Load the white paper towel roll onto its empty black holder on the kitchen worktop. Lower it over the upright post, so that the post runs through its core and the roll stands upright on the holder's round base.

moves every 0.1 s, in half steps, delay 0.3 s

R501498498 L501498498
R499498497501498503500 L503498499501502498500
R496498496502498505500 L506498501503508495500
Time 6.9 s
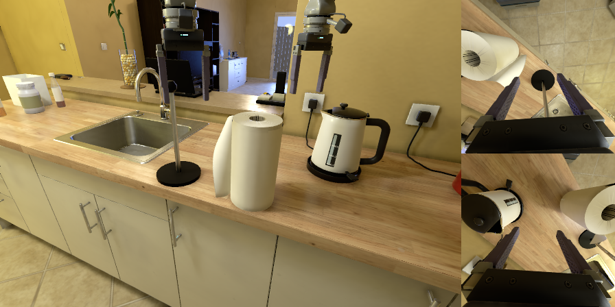C527 R554533414500600500407500463080e563470391 L475533383500600500407500463080e484470360

R493496492504496509500 L511496501503514490500
R489496490508492511500 L516496504504518487500
R487494489511490514500 L520494505506524483500
R485492486511488519500 L521492506507530481500
R485490486513486520500 L523490507510532480500
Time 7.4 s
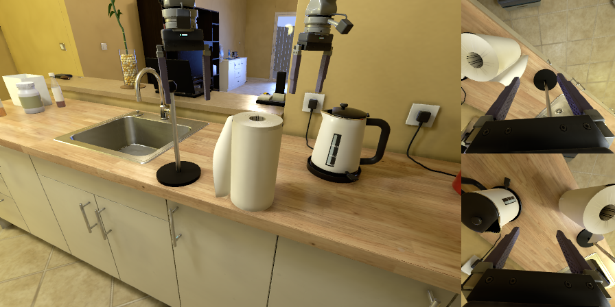C527 R553533414497600501408497462080e564470390 L476533384503600501405504468080e483470360

R483488485513486520500 L523488507511532479500
R486486484513486520500 L523486507512532479500
R487484482513486520500 L521484508514532480500
R488482483515486519500 L521482506514534480500
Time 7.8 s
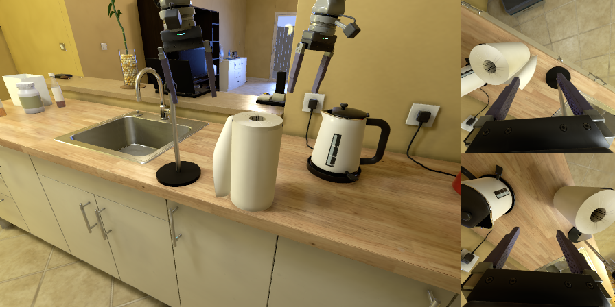C527 R550532412485599508412490454080e568470383 L480532385516599504402517487080e480470360

R488480483515488519500 L520480505516532481500
R489480481516488517500 L517480506518532482500
R490478479514486516500 L515478505519532480500
R491478478514486516500 L513476506521532481500
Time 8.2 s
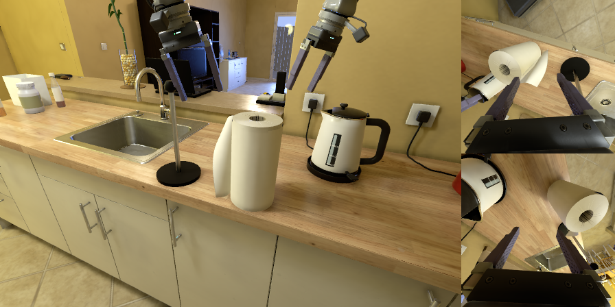C527 R547530409471595515419484444080e573470376 L484530387531595507405530511080e475470360

R493476479516488517500 L513476506520530483500
R495474478517488515500 L511476505521530484500
R498474477515488514500 L509474504523530485500
R499474475515488514500 L507472504525530486500
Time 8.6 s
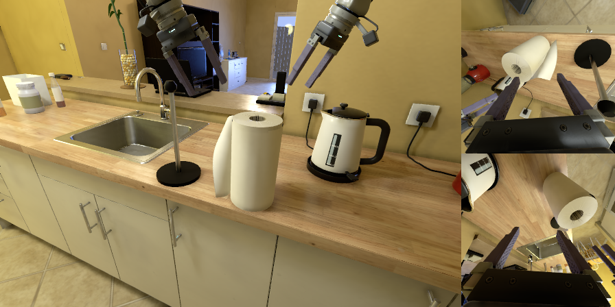C527 R545526405459589521426481435080e578470368 L487526388545589510415539535080e470470359

R502472474516488512500 L507472504525528486500
R503472472518488513500 L505472503525528486500
R503472472518488513500 L501472503527528487500
R505472471517488511500 L499472502528528489500
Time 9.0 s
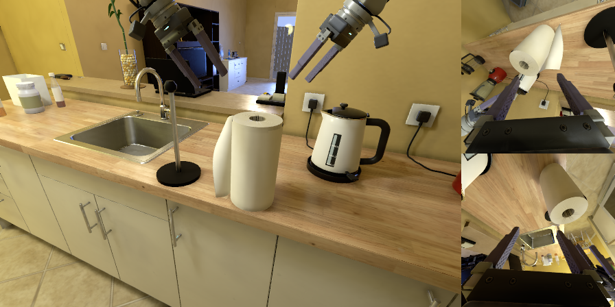C527 R544522401449582527433482428080e584470361 L489522390556582513429540558080e465470359

R508472470517488511500 L496472503528526489500
R511474470518490509500 L496472503529526490500
R512474468516490508500 L495474502529526492500
R512474466516490508500 L491474500530526493500
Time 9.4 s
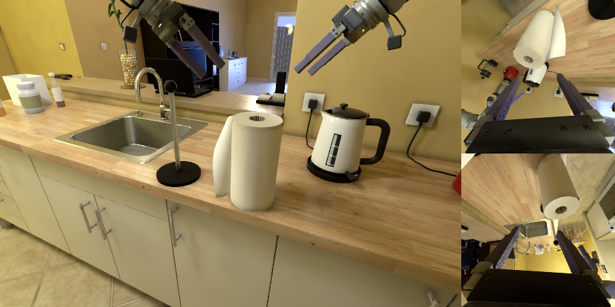C527 R544517396440574531441486420080e589470352 L489517391566574515446533577080e460470359

R515476465517490506500 L489476499532524494500
R517482466515490505500 L487480498530522495500
R516486472512492504500 L489486499523518498500
R513490478508494502500 L491490500518514500500
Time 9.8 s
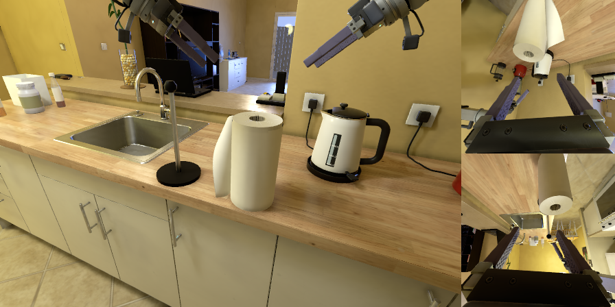C527 R546512390434566535448492415080e594470344 L488512391573566516463519591080e455470360

R510492485506496501500 L494492499511510501500
R505496489 L494494499506506501500
R503498495
R501498498500500500500
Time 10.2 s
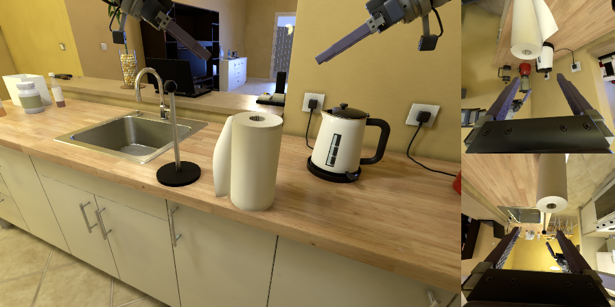C527 R549509384430561536453499412080e599470337 L485509391577562517476503597080e451470359

hold
hold
hold
hold
R502498496 L502496496
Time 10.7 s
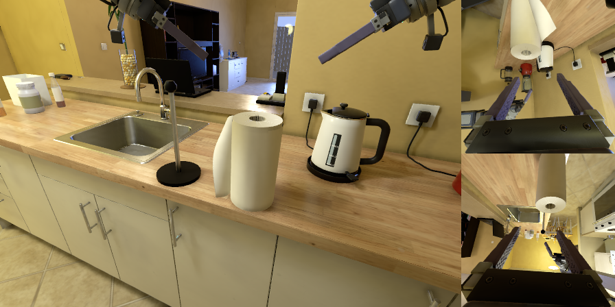C527 R550509383430561537454500411080e600470336 L485509391577561517478500598080e450470360

hold
hold
L503498499500500500500
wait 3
R501502498 L501502498
R501510498e500512500 L501510498e499512497
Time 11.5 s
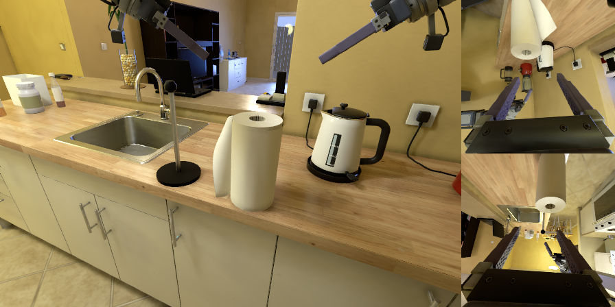C527 R550509383430561537454500411080e600470335 L485509391577561517478500598080e450470359

R501520498e500522500 L501518498e499522497
R501528498e500530500 L501526498e499530497
R501536498e500538500 L501536498e498538499
R501544498e499544502 L501544498e501544498
R500550500e498548504 L501550498e503548499
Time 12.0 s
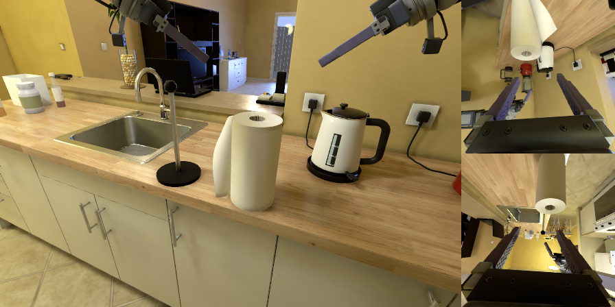C527 R550511383430561537454500411080e600472335 L485511391577561517478500598080e450472359

R500558500e496548504 L500556500e504548500
R501558498e496548504 L500558500e504548500
R501556498e499548502 L501556498e503548499
R501550498e500548500 L501552498e501548498
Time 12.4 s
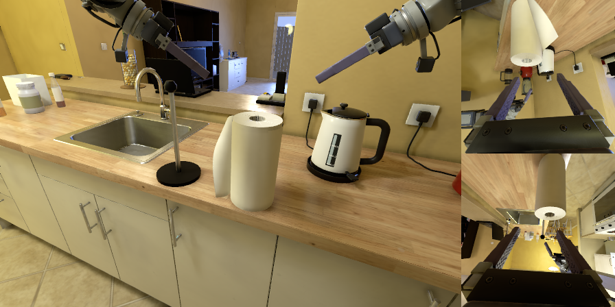C527 R550519383430561537454500411080e600481335 L485519391577561517478500598080e450481359

R501552498e499548502 L501552498e501548498
R501552498e499548502 L501552498e500548500
R501552498e499548502 L501550498e501548498
R501550498e499548502 L501550498e500548500
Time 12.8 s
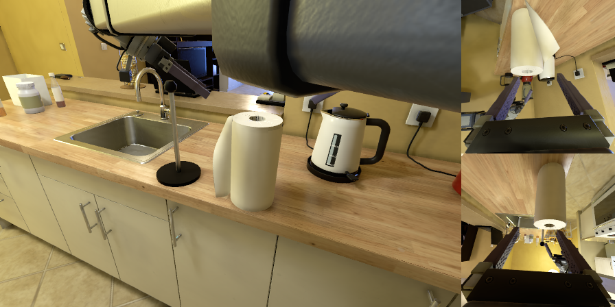C527 R550530383431562536454500411080e599491336 L485530391576562517478500598080e451491359

R501552498e499548502 L501552498e500548500
R500552500e499548502 L501552498e500548500
R500552500e499548502 L500552500e500548500
R501552498e499548502 L500552500e500548500
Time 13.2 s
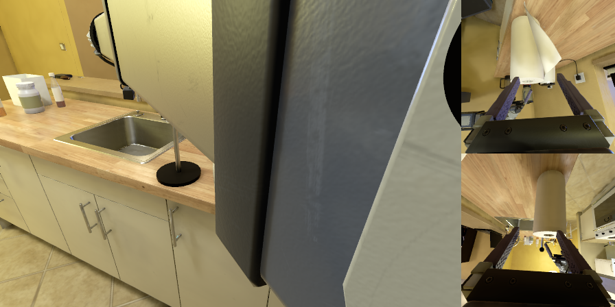C527 R550540383431562536454500411080e599501336 L485540391576562517478500598080e451501359

R501552498e500548500 L500552500e500548500
R503554499e499548502 L501552498e501548498
R503552499e499548502 L501552498e501548498
R501552498e500548500 L501552498e501548498
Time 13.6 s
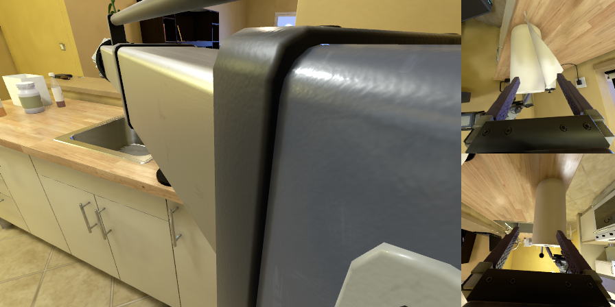C527 R550550383431562536454500411080e599511336 L485550391576562517478500598080e451511359

R501550498e500548500 L501550498e501548498
R500552500e499548502 L501552498e501548498
R500554500e499548502 L501552498e501548498
R501554498e499548502 L501552498e501548498
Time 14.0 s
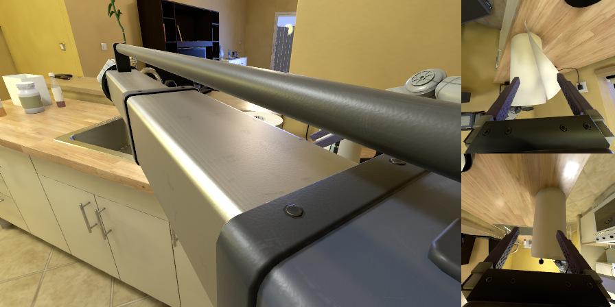C527 R550560383431562536454500411080e599521336 L485560391576562517478500598080e451521359

R501552498e500548500 L500552500e500548500
R501550498e500548500 L500552500e500548500
R501550498e499548502 L501552498e500548500
R501552498e499548502 L501552498e501548498
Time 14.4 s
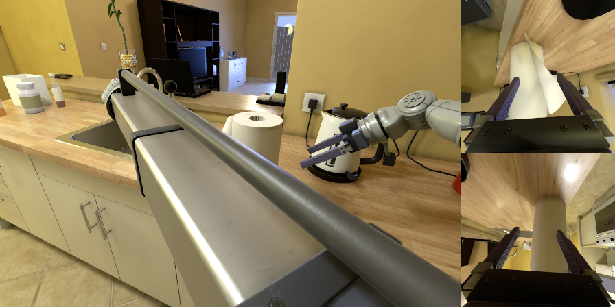C527 R550570383431563536454500411080e599531336 L485570391576562517478500598080e451531359

R501550498e500548500 L501550498e499548497
R500544500e502548501 L500542500e496548498
R500534500e503542499 L500534500e495542497
R501524498e503530499 L501524498e496530498
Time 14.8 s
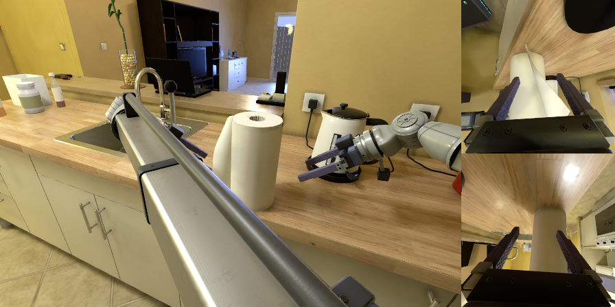C527 R550580383431562536454500411080e599541336 L485580391576562517478500598080e451541359

R501514498e502516501 L501512498e499516497
hold
hold
hold
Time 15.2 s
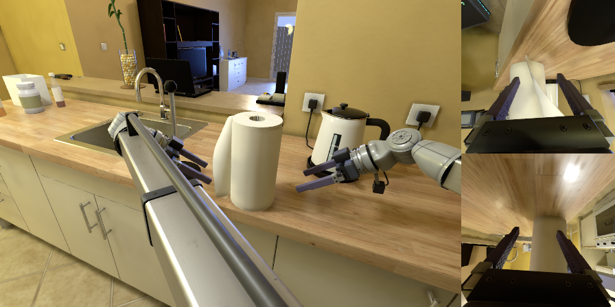C527 R550588383430561537454500411080e600549335 L485588391577561517478500598080e450549359

R489498495 L513498493
R473498491 L526498484
R449498486 L549498473
R432498484 L563498467
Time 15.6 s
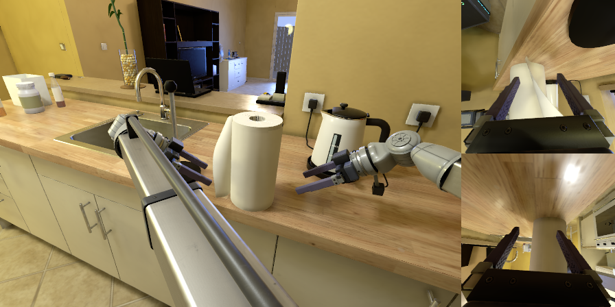C527 R550588383430561537454500411080e600550335 L485588391577561517478500598080e450550359

R432498484 L567498469
R443498489 L557498475
R455498496 L544498484
R464498500 L534498490
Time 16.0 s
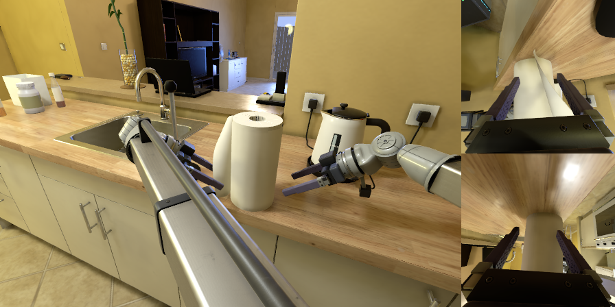C527 R539589380430561537454500411080e593550334 L495589386577561517478500598080e458550355

R474498503 L526498497
R482496505 L520498501
R487496507 L516498504
R488498505 L515496501
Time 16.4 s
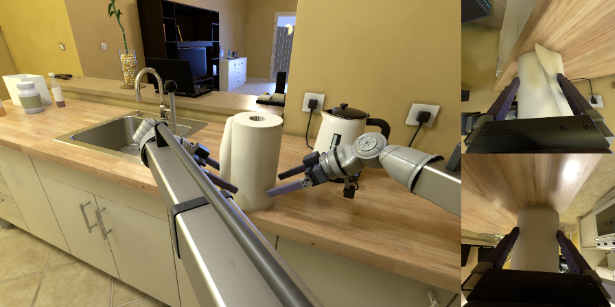C527 R530589380430561537454500411080e584550333 L503589383577561517478500598080e466550350

L516496499
hold
R489496499
hold
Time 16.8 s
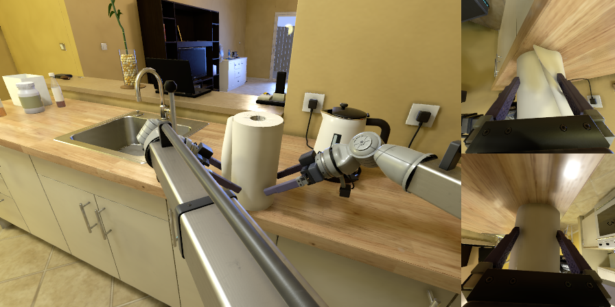C527 R529589381431561538452500412080e583550334 L504589384577561519476500597080e468550350

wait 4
R489494499 L513494495
R489488499e494492508 L513488495e508492506
R489480499e494484508 L513480495e508484506
R489470499e494474508 L515470496e508474506
R489462499e494468508 L515462496e508468506
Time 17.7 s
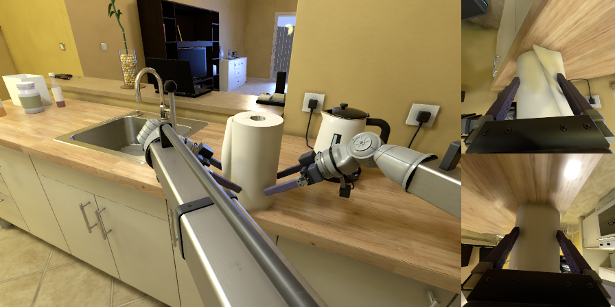C527 R529589381431561538452500412080e582550334 L505589384576561519476500597080e469550350

R489454499e494460508 L513454495e506460505
R489446499e496456507 L513446495e504456504
R489440499e497452505 L513438495e504452504
R489434499e500452504 L515432496e502452505
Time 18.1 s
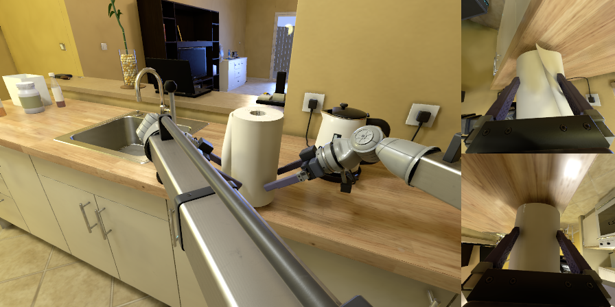C527 R529584381431562538452500412080e582546334 L505584384576562519476500597080e469546350

R489436499e500452504 L513434495e503452504
R489438499e497452505 L514438494e504452504
R489442499e496452507 L514440494e506452505
R489440499e496452507 L513440495e506452505
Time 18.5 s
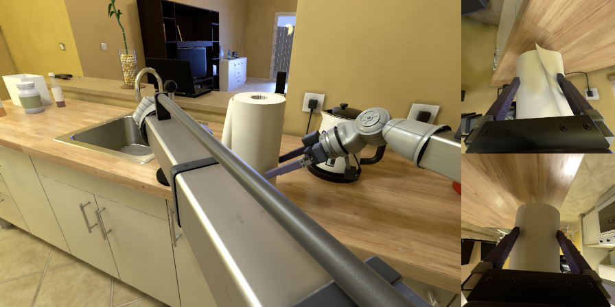C527 R529574381430561538452500412080e582536334 L505574384577561519476500597080e468536350

R489440499e496452507 L515440496e506452505
R489440499e496452507 L515440496e506452505
R490442497e496452507 L516440495e506452505
R490440497e496452507 L514440494e506452505
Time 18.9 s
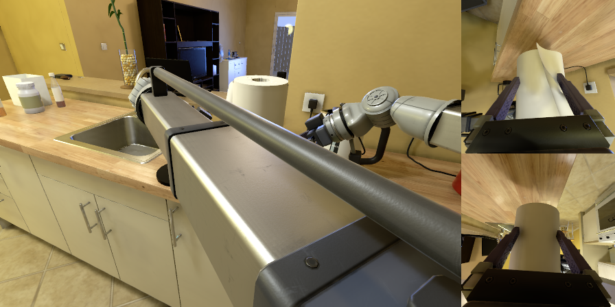C527 R529564381430560538452500412080e583526334 L505564384577560519476500597080e468526350

R489440499e496452507 L513438495e506452505
R489440499e496452507 L513440495e506452505
R489440499e496452507 L513438495e506452505
R489440499e496452507 L514438494e506452505
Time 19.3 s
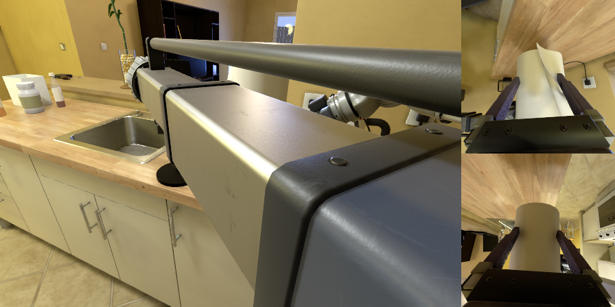C527 R529554381430560539452500412080e583516334 L505554384577560519476500597080e468516350

R489438499e496452507 L513438495e506452505
R489438499e496452507 L515438496e506452505
R489440499e496452507 L515440496e506452505
R490442497e496452507 L516440495e506452505
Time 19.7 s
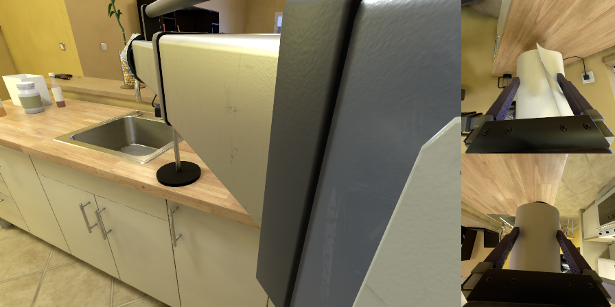C527 R529544381430560539452500412080e583506334 L505544384578560519476500597080e468506350

R490442497e496452507 L514442494e507452504
R489440499e496452507 L514440494e506452505
R489440499e496452507 L513438495e506452505
R489440499e496452507 L513438495e506452505
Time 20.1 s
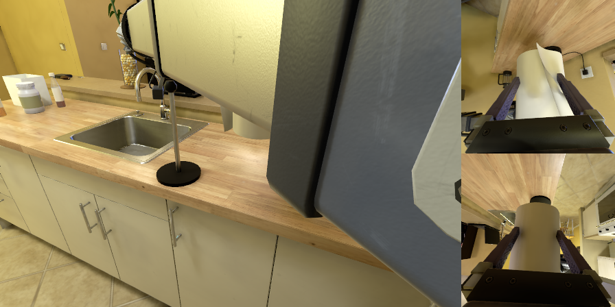C527 R529534381430560539452500412080e583496334 L505534384577560519476500597080e468496350

R489442499e496452507 L515442496e506452505
R489442499e496452507 L514442494e508452506
R490442497e496452507 L514440494e506452505
R490440497e496452507 L514440494e506452505
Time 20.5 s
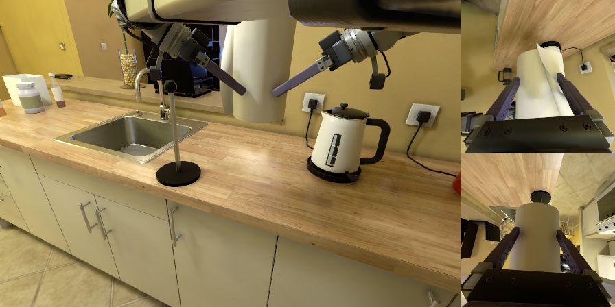C527 R529524381430560539452500412080e583486334 L505524384578560519476500597080e468486350

R489444499e496452509 L515444496e508452506
R489450499e493452510 L515450496e510452507
R489460499e493458510 L513458495e511458505
R489468499e494470508 L514468494e509470504
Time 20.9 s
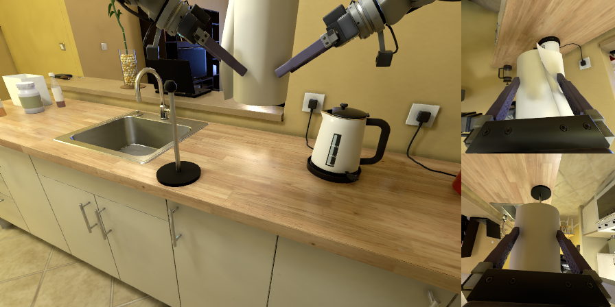C527 R529514381430560538452500412080e583476334 L505514384577560519476500597080e468476350

R489480499e496484509 L514478494e508484506
R490488497
hold
hold
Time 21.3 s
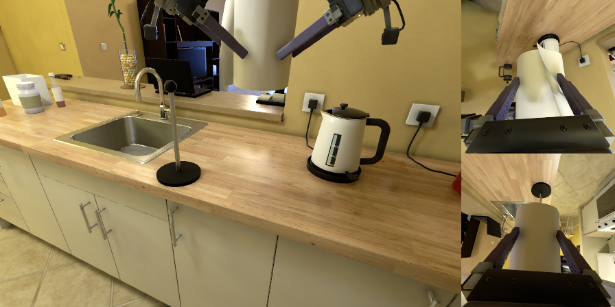C527 R529506381431562538452500412080e582468334 L504507384576562519476500597080e469468350

L515494496
R489494499
hold
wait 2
R480494504501492503500 L505494498501504498500
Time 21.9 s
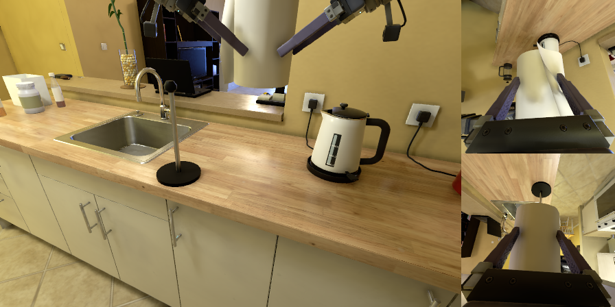C527 R529506381431562538452500412080e582467334 L505506384576562519476500597080e469467350

R470494512499488502500 L494494504501500498500
R454496522499484502500 L478494509501496498500
R438496530499480502500 L463494515499492497500
R423496538499476502500 L447494521499486497500
R411496545499472502500 L437496527499482497500
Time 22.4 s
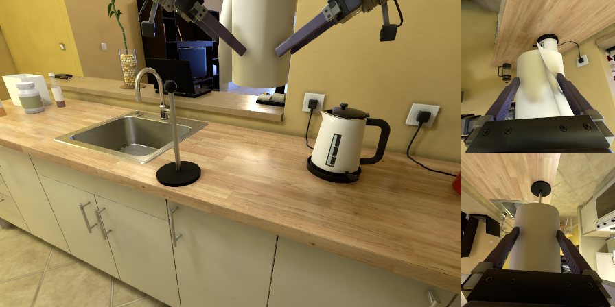C527 R527505382430561537453500411080e581467336 L503506385576562521474500597080e467467350

R400496553499468502500 L427496531498480499500
R394494557499466502500 L420496534498478499500
R389494557499466502500 L420494536499478497500
R390494555499466502500 L421494537501478498500
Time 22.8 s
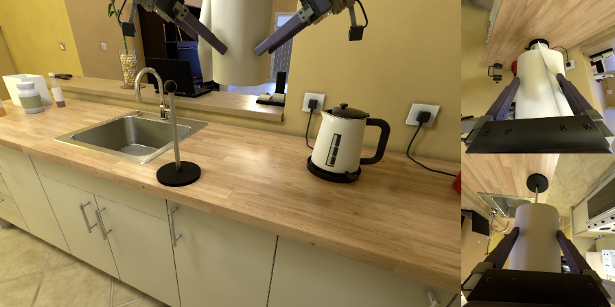C527 R516506389427562528464500407080e572467349 L491506389573562530462501593080e459467349

R390494555498466504500 L421494537501476498500
R392492551498466504500 L423496538498478499500
R399494546499470502500 L431494535499480497500
R412494539499474502500 L442494531501484498500
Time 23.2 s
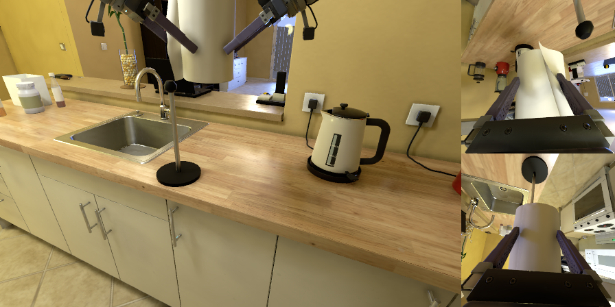C527 R497506402423562512483499401080e556467371 L472506397566562542445502584080e446467350

R428492529499478502500 L458494526501486498500
R441492520499480502500 L470494521500490500500
R457492510499484502500 L484494514501496498500
R467492504 L493492510501498498500
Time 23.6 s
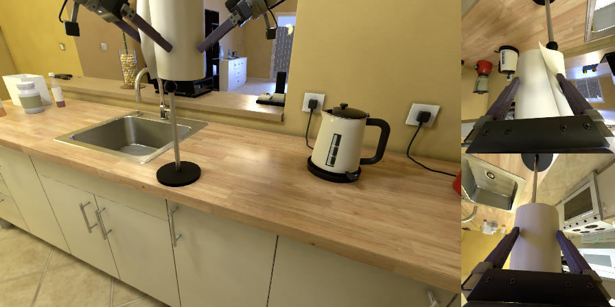C527 R479506413422563498501498400080e540467392 L456506403558562552432503573080e435467351

hold
R488492492499494502500
hold
L514494503
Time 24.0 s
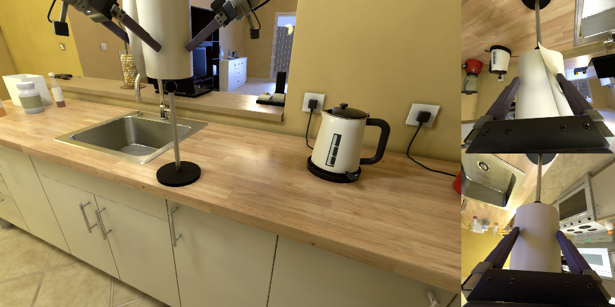C527 R471506418422563492509498400080e532467401 L449506406554562556426503568080e431467351

R491492491
hold
R492496489 L515498501
R492504489e493512501 L515504501e504512509
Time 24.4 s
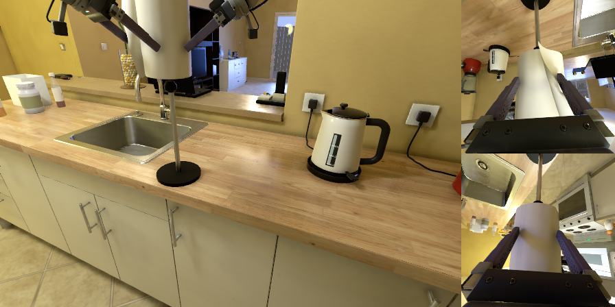C527 R470506418423563491510498400080e532467401 L448506407554562557426503567080e431467351

R492514489e492522503 L517514502e504522509
R491522491e492530503 L516524504e504530511
R491530491e492538503 L514532503e504538509
R492538489e490542502 L514540503e504542511
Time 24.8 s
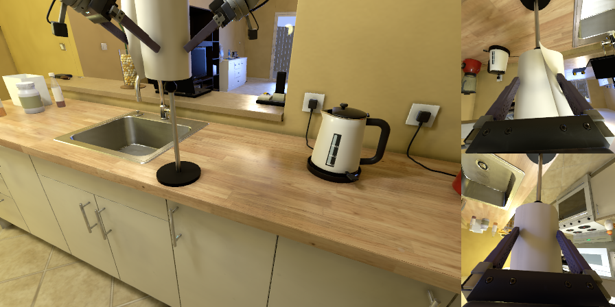C527 R470507418423563491509498400080e531468401 L448507407554562557426503567080e431468351

R492546489e490548502 L515546501e505548512
R492554489e488550501 L517554502e507550513
R494554490e487548503 L517554502e507548513
R494548490e490548502 L517548502e505548512
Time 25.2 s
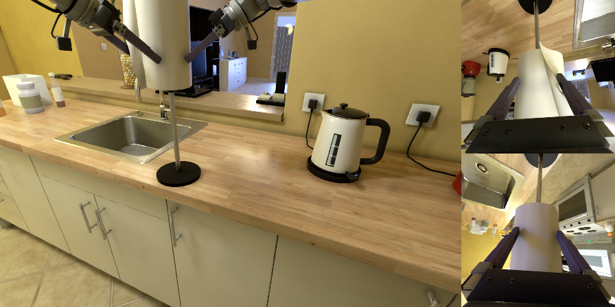C527 R470514418423563491509498400080e531475401 L448514407553562557426503567080e431475351

R492546489e490548502 L515548501e504548509
R491546491e490548502 L515546501e503548508
R491548491e490548502 L514548503e504548511
R491548491e490548502 L514550503e504548511
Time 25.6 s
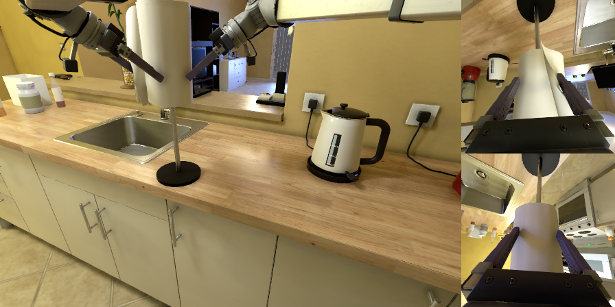C527 R470525418424564491509498400080e531485401 L448525407553564556426503567080e431485352

R491548491e490548502 L516550504e504548511
R492548489e491548500 L517548502e504548509
R492548489e491548500 L517548502e504548509
R492548489e490548502 L515548501e504548509
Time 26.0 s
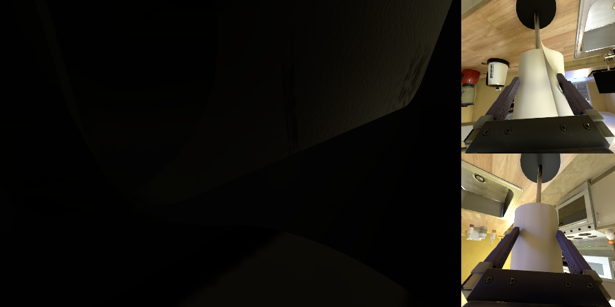C527 R470535418424564491510498400080e531495401 L448535407553564556426503567080e431495352

R491548491e490548502 L514550503e504548511
R491544491e492548503 L514546503e502548510
R492544489e492548503 L517546502e504548509
R492548489e491548500 L517548502e504548509
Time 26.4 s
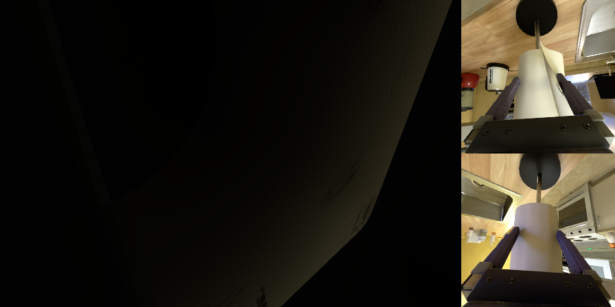C527 R470545418424564491509498400080e531505401 L448545407553564556426503567080e431505352

R492548489e490548502 L517548502e505548512
R491548491e490548502 L514548503e504548511
R491548491e490548502 L514548503e504548511
R492546489e492548503 L514546503e504548511
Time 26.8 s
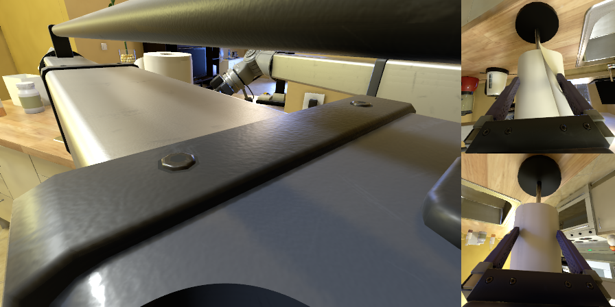C527 R470555418424564491509498400080e531515401 L448555407553564556426503567080e431515352

R492546489e493548501 L517546502e504548509
R492546489e493548501 L517546502e504548509
R491548491e492548503 L516548504e504548511
R491548491e490548502 L514548503e504548511
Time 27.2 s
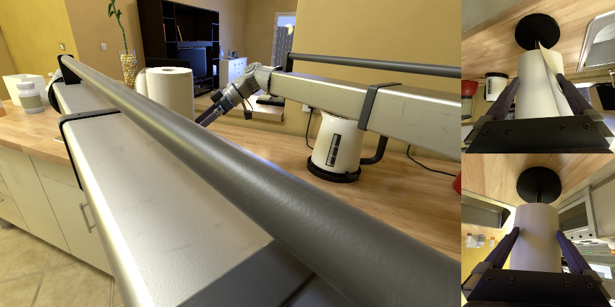C527 R470565418424564491509497400080e531525401 L448565407553564556426503567080e431525352

R491548491e490548502 L514548503e504548511
R492544489e493548501 L515544501e503548508
R492538489e496548503 L516538504e501548507
R491528491e496542503 L516530504e501542507
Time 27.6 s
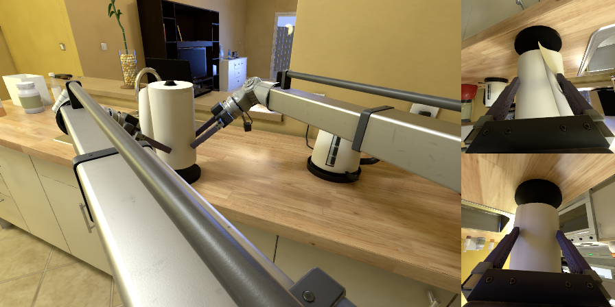C527 R470575418424564491509497400080e531535401 L448575407553564556426503567080e431535352

R491518491e495530502 L514520503e501530507
R491506491e492514503 L514506503e503514508
hold
hold
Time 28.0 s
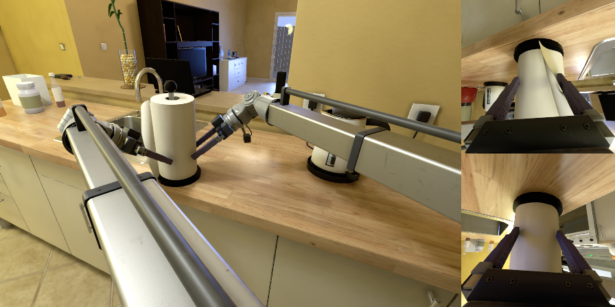C527 R470584418423563491509498400080e531545401 L448584407553563557426503567080e431545351

hold
hold
hold
R504496493 L507496495
R517496493 L499496484
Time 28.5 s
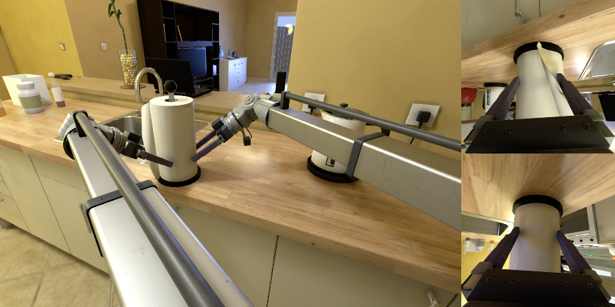C527 R470586418422562491509498400080e531546401 L448585407554562557426503567080e431546351

R538496495 L483496467
R562496497 L469496449
R582496478 L471496423
R590496453 L486496402
R586496426 L509496388
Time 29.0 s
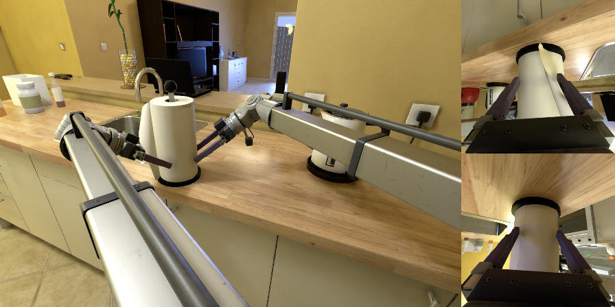C527 R473586417422562490511498401080e534546401 L447586404555562556427503568080e429546349

R572496409 L533496389
R560496402 L547498396
R553498401 L551498398
R544498412 L546498411
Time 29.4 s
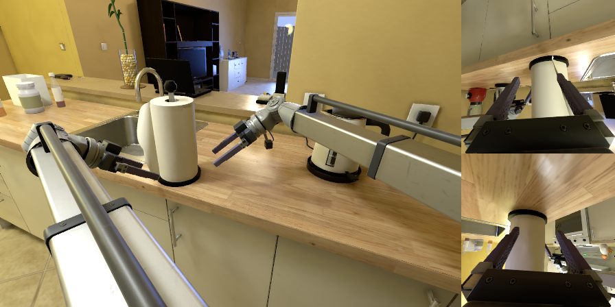C527 R490585409422562490511497401080e549546393 L444585386555562556427503568080e427546333

R535498430 L537498431
R524498452 L526500453
R518498469 L516500468
R511498483 L508498484
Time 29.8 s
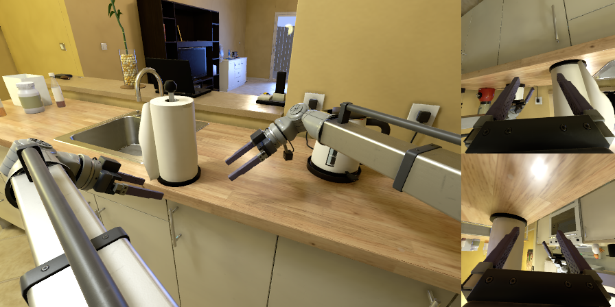C527 R500585390422562490511498401080e560546374 L453585366555562556427503568080e436546314

L504498493
hold
R500498500
L502498501
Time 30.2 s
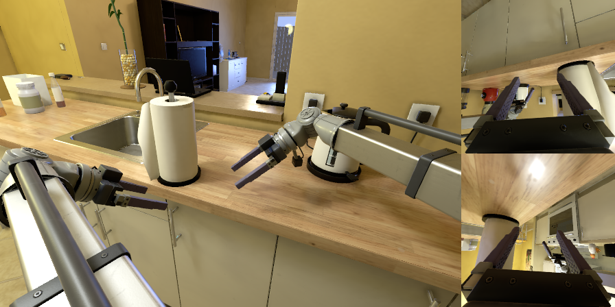C527 R504585383422562490511498401080e563546367 L456585359555562556427503568080e440546307

hold
hold
L502498501
hold
hold
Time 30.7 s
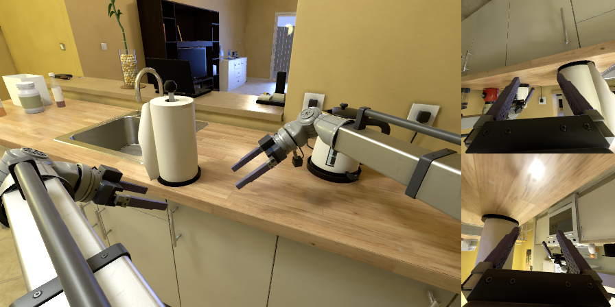C527 R504585383422562489511497401080e563546367 L456585359555562556427503569080e440546307

hold
hold
hold
hold
hold
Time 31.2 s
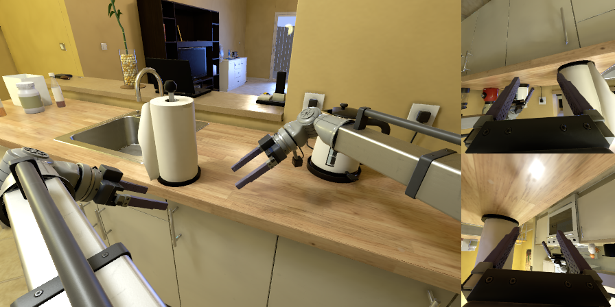C527 R504585383422562489511497401080e563546367 L456585359555562556427503569080e440546307

hold
hold
hold
hold
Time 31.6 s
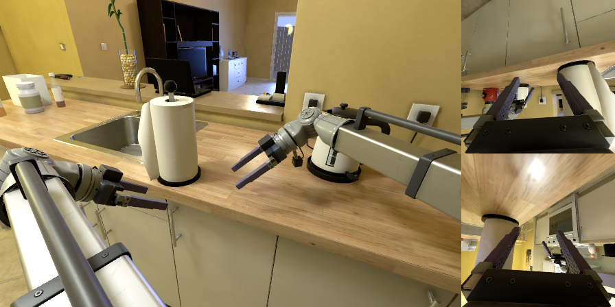C527 R504585383422562489511497401080e563546367 L456585359555562556427503569080e440546307

done
